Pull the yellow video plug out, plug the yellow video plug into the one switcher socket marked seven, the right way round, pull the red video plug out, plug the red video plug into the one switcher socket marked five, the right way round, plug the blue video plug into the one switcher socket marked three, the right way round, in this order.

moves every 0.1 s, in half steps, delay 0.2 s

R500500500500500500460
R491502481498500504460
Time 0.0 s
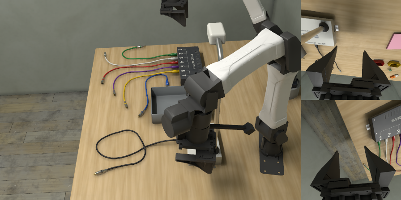C540 R524703622501600498480499402075 L526704429497600501483500401075

R477508449498502513460
R463514415497502518478
R456524382497500521500
R450536360500498521500
R448550357503496521500
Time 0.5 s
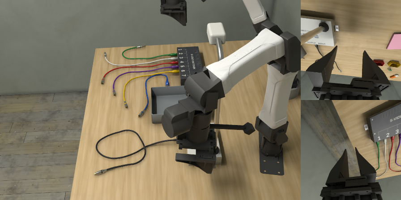C540 R522706615500600498482498402025 L526704429497600501483500401075

R449560356506496519500
R455566356506496519500
R448560352507494520500
R438550350504494523500
R439544354503494521500
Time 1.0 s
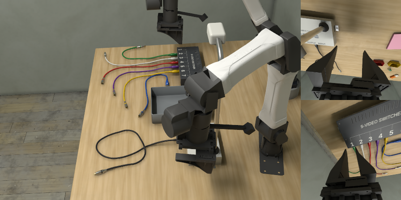C540 R514714586489599499491498400025 L526704429497600501483500401075

R441536365501494523500
R447524390500494521500
R459518419500496516500
R469518450501498510500
R476516473502500506500
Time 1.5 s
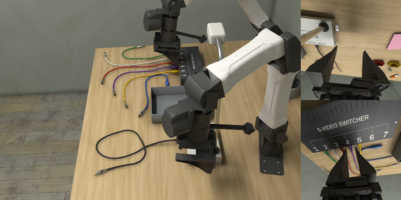C540 R509719566481598498499497400025 L526704429497600501483500401075

hold
R486510493
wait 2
R501540486499500498500
R513566478496500493500
R519578479
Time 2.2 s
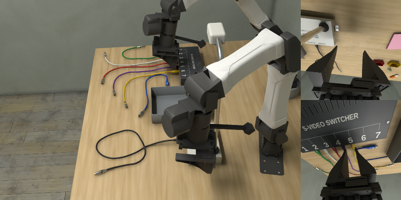C540 R508720563479598498500498400025 L526704429497600501483500401075

R525580483498500489500
R522562486
R511542485498500494500
hold
R505522488
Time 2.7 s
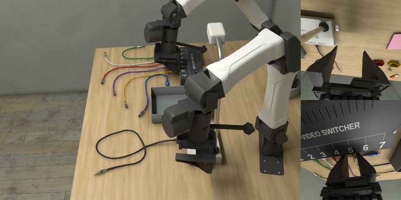C540 R510728562482598497500498400025 L526704429497600501483500401075

hold
R509522489499500496475
hold
hold
hold
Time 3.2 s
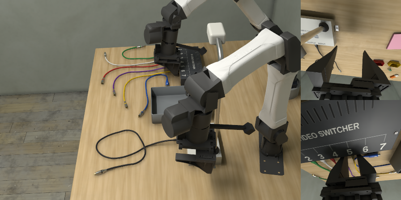C540 R510728561481598496500496400011 L526704429497600501483500401075

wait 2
R446496502499504520500
R382470507498508547500
R321442510496514572500
R283422506494518587500
R314442503494512572500
R364468502493506543500
R467498505498496491500
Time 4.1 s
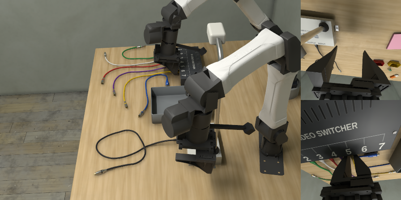C540 R500726562469595497498496400011 L526704429497600501483500401075

R568538502507488444500
R599548477512490431500
R598534454513498441500
R581514432
R562498409
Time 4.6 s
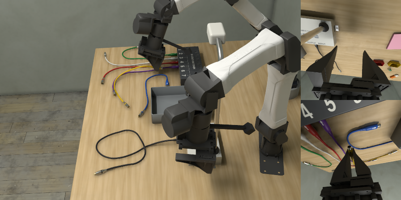C540 R495725561474596497498496400011 L526704429497600501483500401075

R542498411504500486500
R526506430503500492500
R514508458500502497500
R507502481498502501500
R505498493
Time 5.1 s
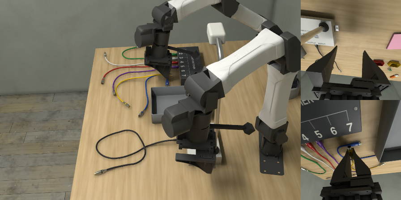C540 R501722547479598497501497400011 L526704429497600501483500401075

hold
hold
hold
hold
hold
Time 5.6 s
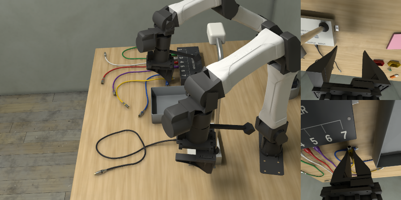C540 R503724546481598497501497400011 L526704429497600501483500401075

R496492493495502512500
R499502493493502517500
R508504493
R509496492493502517500
R504492489
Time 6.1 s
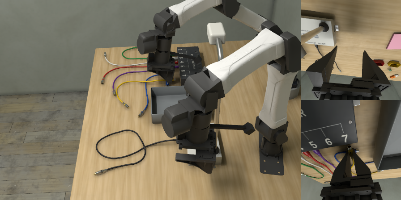C540 R505727547481598497501497400011 L526704429497600501483500401075

R502484487493502514500
R505480488
R505480488497502508500
hold
R504478489
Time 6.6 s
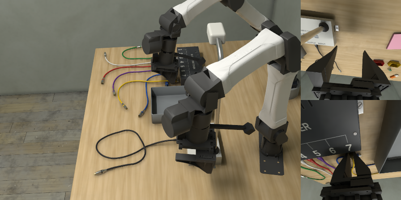C540 R507728547478598496500496400011 L526704429497600501483500401075

hold
hold
hold
hold
hold
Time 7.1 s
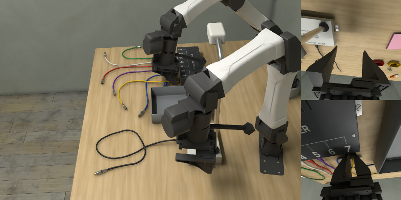C540 R507728547478597496500496400011 L526704429497600501483500401075

hold
hold
hold
hold
hold
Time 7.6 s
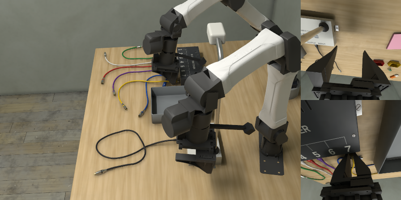C540 R507728547478597496500496400011 L526704429497600501483500401075

hold
hold
hold
hold
hold
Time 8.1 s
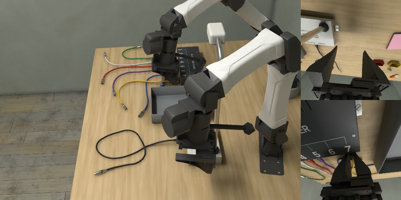C540 R507728547478597496500496400011 L526704429497600501483500401075

hold
hold
hold
hold
hold
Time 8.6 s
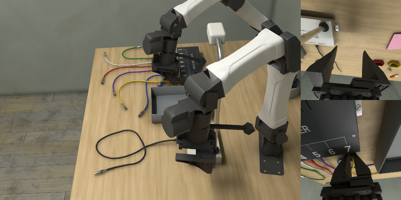C540 R507728547478597496500496400011 L526704429497600501483500401075

hold
hold
R509486498499510498500
R518492503501518492500
R528492510502520487500
R534490515505516485500
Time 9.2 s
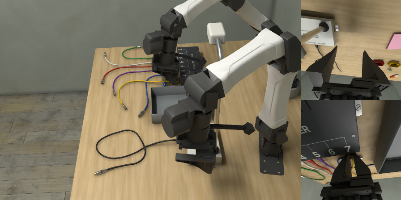C540 R507728547478598496499496400011 L526704429497600501483500401075

R527476513504512489500
R525462510502508493500
R523456509
R531458508501502492500
R568482499505486475500
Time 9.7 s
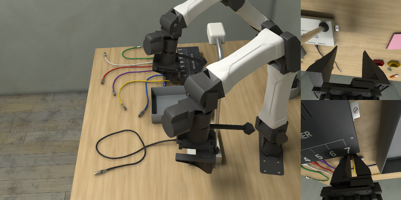C540 R508728547481598498493497400011 L526704429497600501483500401075

R615504492507472454500
R673492498509470431500
R732474505511474409500
R784460516517478385500
R826448521519484364500
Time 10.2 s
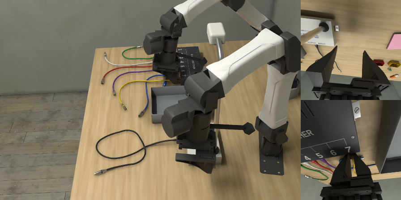C540 R509728546481598497498497400011 L526704429497600501483500401075

R833446523520484361500
R822448523518486365500
R761470520515486389500
R686488516511486421500
R610494511506490455500
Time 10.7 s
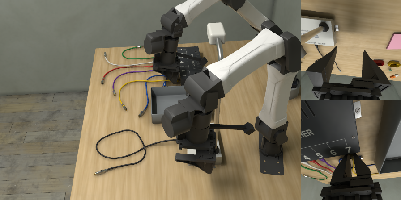C540 R509728547480598497498497400011 L526704429497600501483500401075

R536492505502492485500
R491482505501496504500
R457470506500500518500
R453468504500500521500
R453468501
R462472502
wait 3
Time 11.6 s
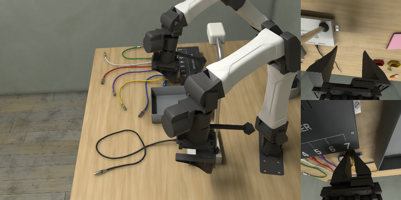C540 R506726548476597498498497400011 L526704429497600501483500401075

R486492502498494494500
R488498505499490480500
R481494503497490479500
R480498504499494480500
R504498502498496483500
R519484491498498491500
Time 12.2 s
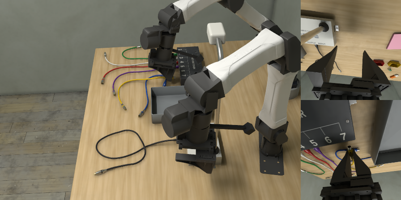C540 R500722545476597494500494400011 L526704429497600501483500401075

R518478484495498497500
R515480484
hold
hold
R513494494498502507500
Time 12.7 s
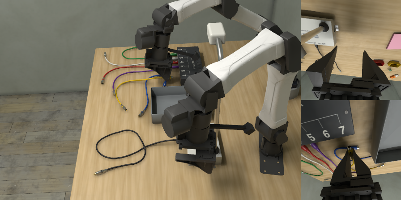C540 R501722545480598494500494400011 L526704429497600501483500401075

R516506497501504510500
R521508497501504513500
R515500493499504514500
R504486486496502517500
R497474484
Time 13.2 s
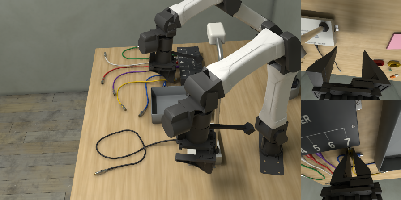C540 R506728547483598497500497400011 L526704429497600501483500401075

R498472486
R504472489496502511500
R505474490
hold
hold
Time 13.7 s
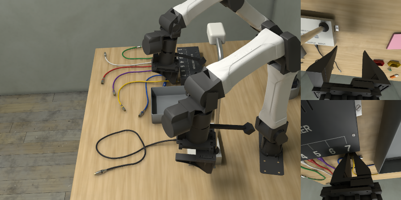C540 R507728547479598497500496400011 L526704429497600501483500401075

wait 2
R499482496497506503500
R503488497497512500500
R517490507502512493500
R529486515505510488500
R530474516504508489500
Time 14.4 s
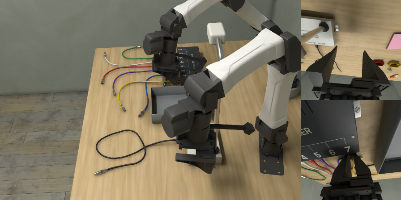C540 R508728546479598497498496400011 L526704429497600501483500401075

R527462513502506493500
R526458512
R532462509503502492500
R559486501504490478500
R595508494507480462500
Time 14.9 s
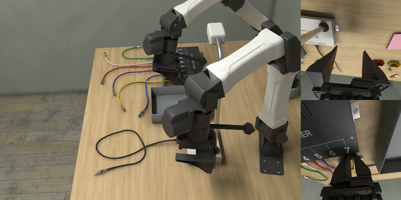C540 R509728547481598498495497400011 L526704429497600501483500401075

R642500499508478445500
R694484506509480426500
R740474514512482407500
R785466520516484388500
R822456523518486371500
R849448530521486357500
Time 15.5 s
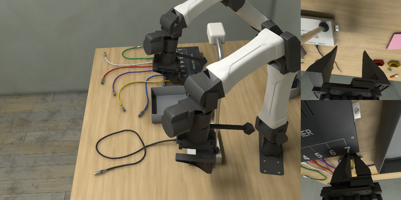C540 R510727545481598495499495400011 L526704429497600501483500401075

R841446530521486357500
R825450530522488361500
R761468522518488386500
R683488518514488419500
R600494514510492454500
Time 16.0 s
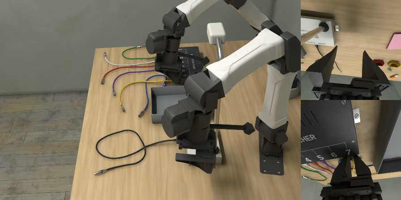C540 R512728545482598494500494400011 L526704429497600501483500401075

R519492507507496486500
R473482508504500507500
R440474507503504524500
R436472505502504527500
R436472503
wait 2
R473480500501500513500
R497486500500500503514
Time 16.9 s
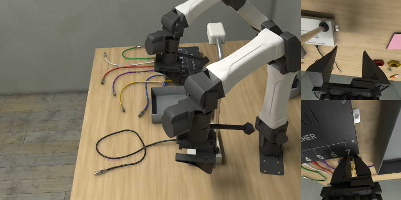C540 R510728547481598497498497400011 L526704429497600501483500401075

R503486500498498501500
R503488500
hold
R501480502
R495448507498498504500
R490414516495496507500
R488410545495492507500
R483420575494488508500
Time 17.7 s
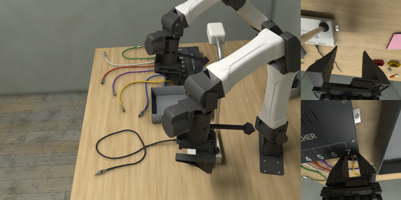C540 R510727547482598497498497400025 L526704429497600501483500401075

R484440609497486508500
R488462632498488507500
R491484635
R487494622500490506500
R486494594498494507500
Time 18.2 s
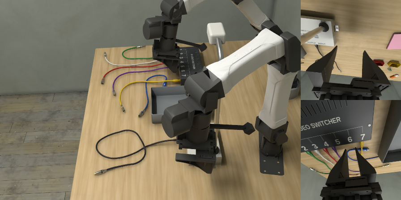C540 R508719564480598497501497400025 L526704429497600501483500401075

R487488564497496508500
R489482536495498510500
R493480517
R495480504
hold
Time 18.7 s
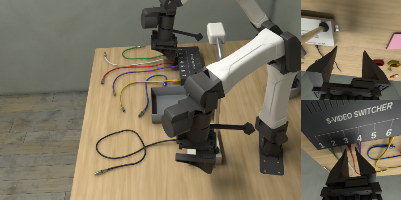C540 R507720578481598498500498400025 L526704429497600501483500401075

hold
hold
R500494497498500510500
R506510495501500510500
R512534495503500503500
R513552497503502497500
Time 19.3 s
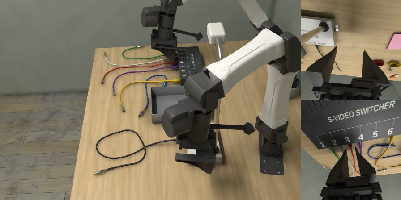C540 R507721577480598497500497400025 L526704429497600501483500401075

R505550496503502497500
R502544496
hold
R505536496505502496500
hold
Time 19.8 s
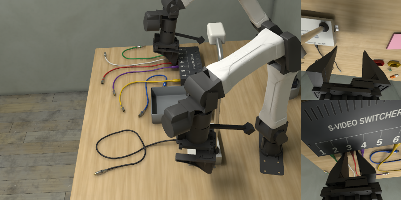C540 R509726577480598498501498400025 L526704429497600501483500401075

hold
hold
R505522496503500497475
hold
hold
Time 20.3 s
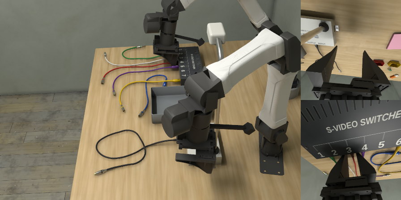C540 R509727577481598498500498400023 L526704429497600501483500401075

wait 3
R442496503500502521500
R378468506497506548500
R313436504495510573500
R269412499492510592500
R296430497493506575500
R356458498493502543500
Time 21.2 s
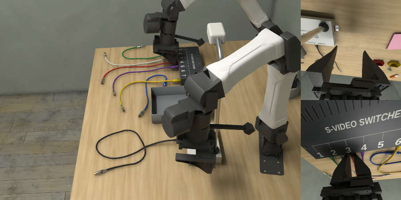C540 R506727578478598499499499400011 L526704429497600501483500401075

R484500506501496483500
R585550506507492435500
R615560483511494424500
R612538453510500435500
R585512427
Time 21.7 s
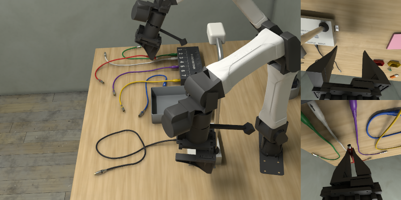C540 R490721576465594496499496400011 L526704429497600501483500401075

R555502402
R531520404502500490500
R514544424500500497500
R507538459500502500500
R502514485498504507500
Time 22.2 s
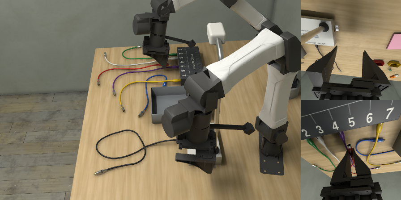C540 R500722562480598498501498400011 L526704429497600501483500401075

R502502496
R501494502
hold
hold
hold
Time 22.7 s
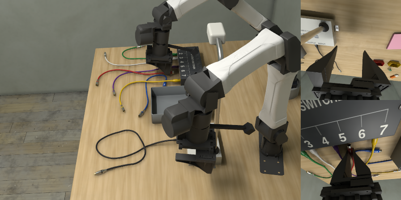C540 R502727561482598498501498400011 L526704429497600501483500401075

hold
hold
hold
R506476498496502511500
R517478498496504514500
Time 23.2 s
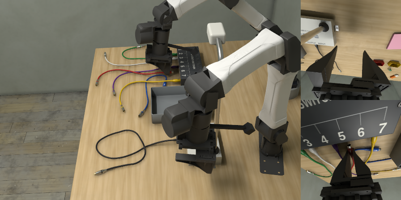C540 R501726561480598498501498400011 L526704429497600501483500401075

R526478499
R523474496
R509472489496502514500
R501472486
R499476487
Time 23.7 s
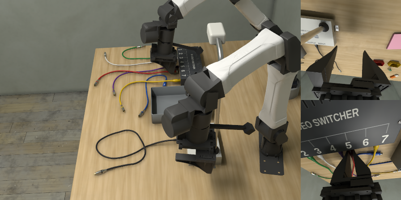C540 R506726562480598497500497400011 L526704429497600501483500401075

hold
hold
hold
hold
R500492497500500506500
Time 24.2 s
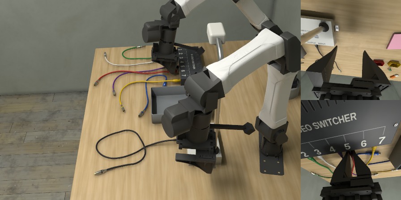C540 R507726562479598497500497400011 L526704429497600501483500401075

R504504502500500500500
R523506512503500492500
R538502520505500485500
R540490521507500486500
R540478521505500488500
R540476518
R547478517505498488500
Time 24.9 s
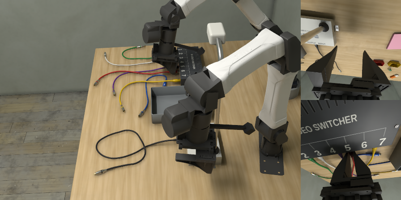C540 R507727562480598497500497400011 L526704429497600501483500401075

R580486510503496473500
R626494505503492455500
R678494510506492431500
R734490519512490407500
R790474526517490382500
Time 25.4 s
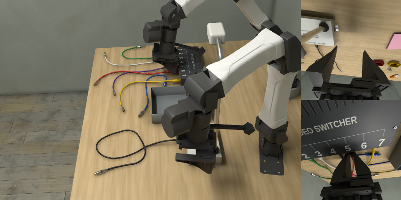C540 R509727561480598496501496400011 L526704429497600501483500401075

R836460533520492361500
R841456535521492357500
R821458534520492361500
R756476526518492389500
R681496520514494422500
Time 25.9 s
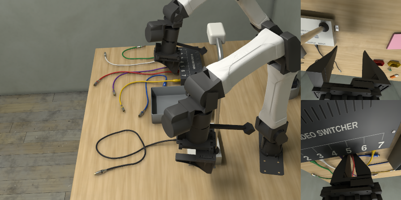C540 R509727562478597496500496400011 L526704429497600501483500401075

R598504515510496457500
R526506512507500486500
R481498511507504505500
R448488511506506519500
R444484509506506522500
R446484508
hold
hold
R480492501502502509500
R503498497500500503514
R509498498500498500500
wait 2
R507490502500500500500
R507456502498504501500
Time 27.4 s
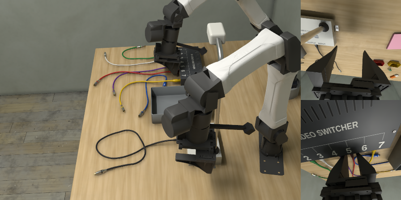C540 R509727562478598495501495400025 L526704429497600501483500401075

R507424502497514500500
R500432497496550493500
R484448488494592490500
R472468480491628487500
R469498477489650481500
R472522477485662471500
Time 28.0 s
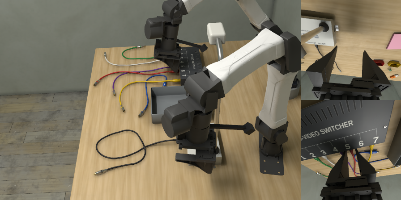C540 R507718560478597496478491403025 L526704429497600501483500401075

R473528475484666466500
R471518475484664469500
R465506472483656475500
R473506465483638478500
R483516462486614481500
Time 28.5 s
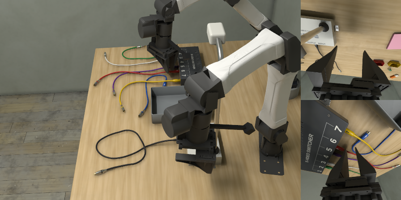C540 R501719554489599500413491451025 L526704429497600501483500401075

R494532466490582482500
R502544472494552487500
R503542479496528490500
R508538482498512491500
hold
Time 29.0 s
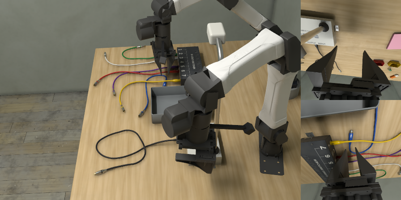C540 R499720550494600498400494496025 L526704429497600501483500401075

hold
hold
R505544488499502496500
R504556486497500497500
R504566486
R505566488
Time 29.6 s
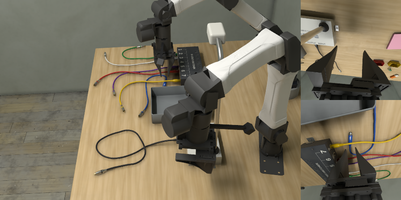C540 R499722550495600498400495498025 L526704429497600501483500401075

R502556485
R504548486
R505540488497500497500
R507534486
hold
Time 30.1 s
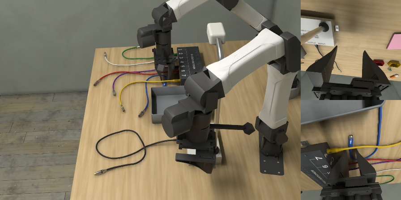C540 R499728550495600497400495498025 L526704429497600501483500401075

hold
hold
R509528489499500493475
hold
hold
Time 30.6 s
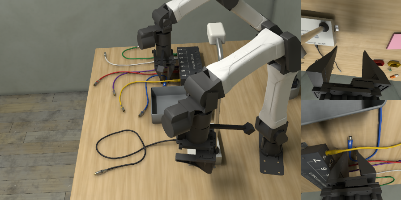C540 R499728549494600497400494498020 L526704429497600501483500401075

hold
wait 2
R505518506500484494500
R503508524500470494500
R499506538502458496500
R496506544502452496500
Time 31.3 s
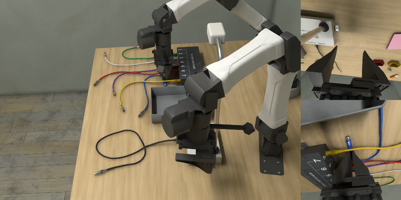C540 R499729550494600497400494495007 L526704429497600501483500401075

R493508546502460496500
R492510539
R492516528503482495500
R494518518505490496514
R492516515506496498500
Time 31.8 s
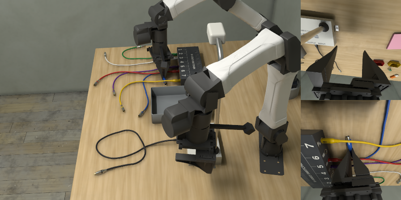C540 R497728556495600497403495476007 L526704429497600501483500401075

hold
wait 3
R507522508519512497500
R513524497530524498500
R517526483533526498500
R519524473529522496500
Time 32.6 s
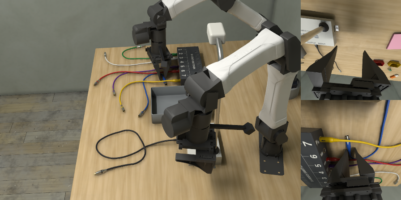C540 R496728556494600499403494477021 L526704429497600501483500401075

R519522470519512494500
R514520477
R508518491
R507522496506504495479
R504520499505502496500
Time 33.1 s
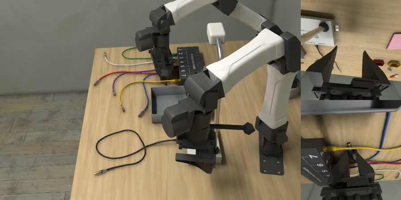C540 R499729551494599509401495483021 L526704429497600501483500401075

hold
R504520499
hold
hold
hold
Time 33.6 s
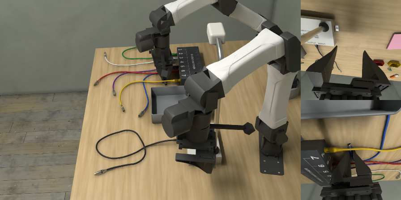C540 R499729551494599509401495484011 L526704429497600501483500401075

hold
R505518512506476495500
R505514524509452492500
R503512537509428489500
R498508547511408488500
R499500557512382487500
R500492564514360485500
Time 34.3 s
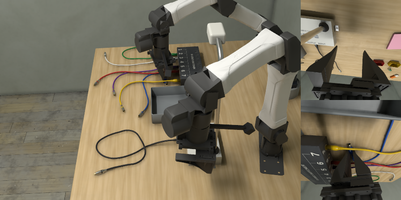C540 R498728552493599509407497464011 L526704429497600501483500401075

R501472550515346490500
R501456528516340494500
R501450513514350501500
R499450511511366506500
R517448541511390504500
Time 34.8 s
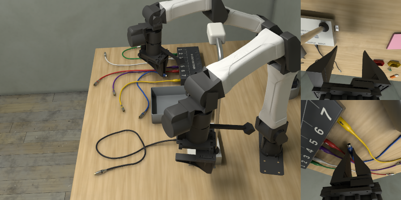C540 R494721557484599506455498411011 L526704429497600501483500401075

R534452576513414499500
R530452598507440505500
R511448604
R488466593493482522500
R481504572493494522500
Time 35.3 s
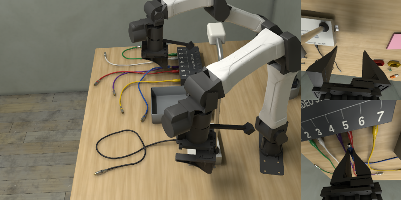C540 R501717570487599505501505400011 L526704429497600501483500401075

R484536543495498515500
R489548515495498510500
R489530491495500510500
R490508477
R495496476
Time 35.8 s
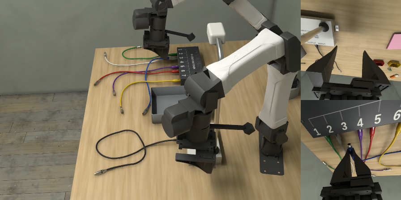C540 R501724578484599505500505400011 L526704429497600501483500401075

R500492482495500507500
hold
R500480484
hold
hold
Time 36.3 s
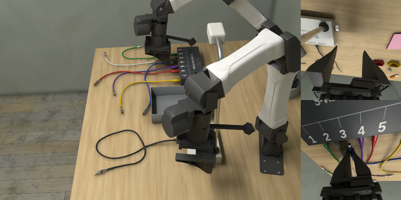C540 R501726577484599505501505400011 L526704429497600501483500401075

R506480489499502511500
R518482493502502517500
R526482493503502516500
R524476495
R508472493
R498476494
R497480497
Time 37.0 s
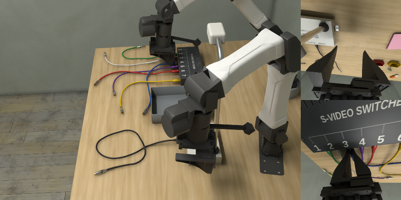C540 R506726577482598506501506400011 L526704429497600501483500401075

hold
R497484497
hold
hold
R498494501501496504500
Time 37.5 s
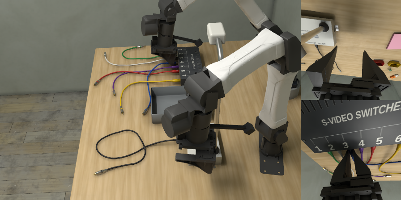C540 R506726577480598506500506400011 L526704429497600501483500401075

R502506506503492500500
R520506511505490490500
R537502515507490483500
R541490517
R540480516505494488500
R536476514
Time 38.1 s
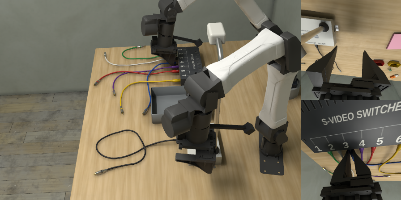C540 R507726577482598506502507400011 L526704429497600501483500401075

R542476514505496488500
R573482514503500473500
R614488512502506456500
R671486511505504432500
R728480509507502407500
R781460515511500382500
R822442523514500361500
R827438526516500356500
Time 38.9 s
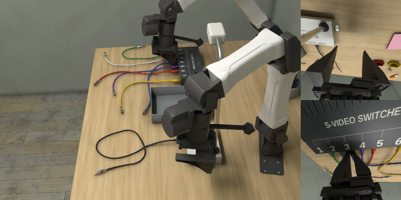C540 R509726577483598505502505400011 L526704429497600501483500401075

R807442527515500362500
R742464523512500392500
R669490520509498426500
R588494516507500459500
R517494514505502490500
R474488512504504510500
R441480511503506524500
R437480510502506527500
R439480506
R443480505
hold
R447480503501502523500
R473486502501502513500
R496492501500500503514
R501494502500500500500
hold
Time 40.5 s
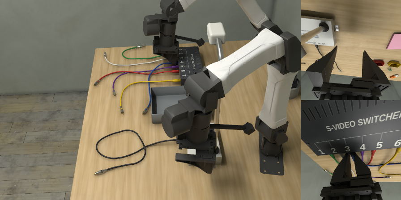C540 R509726578482598506500506400023 L526704429497600501483500401075

hold
R503488503500500497500
R510468505498498489500
R514442507493496477500
R501420504489496469500
R488420505487498464520
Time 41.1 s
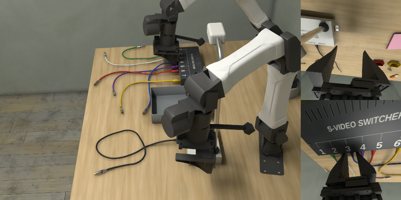C540 R509722577484599505501505400025 L526704429497600501483500401075

R473448508488500468500
R468484509492500473540
R482510510496500474530
R497522508499498477500
R511522506500498482500
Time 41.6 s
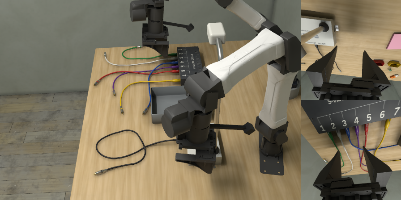C540 R496711577487599498500498400075 L526704429497600501483500401075

R518516508
hold
hold
hold
hold
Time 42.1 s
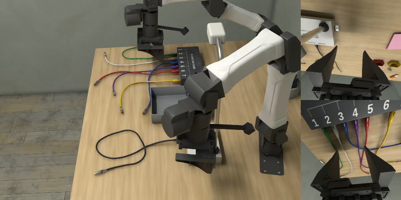C540 R494713576487599497500497400075 L526704429497600501483500401075

hold
hold
hold
hold
hold
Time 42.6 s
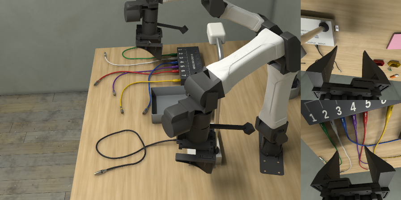C540 R494713576486599497500497400075 L526704429497600501483500401075

hold
hold
hold
hold
hold
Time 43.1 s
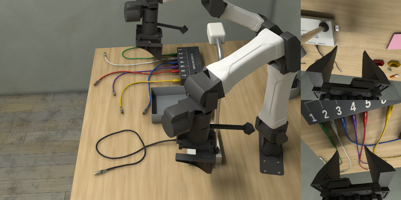C540 R494713576486599497500497400075 L526704429497600501483500401075

hold
hold
hold
hold
hold
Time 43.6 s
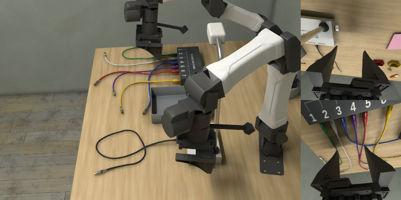C540 R494713576486599497500497400075 L526704429497600501483500401075

done
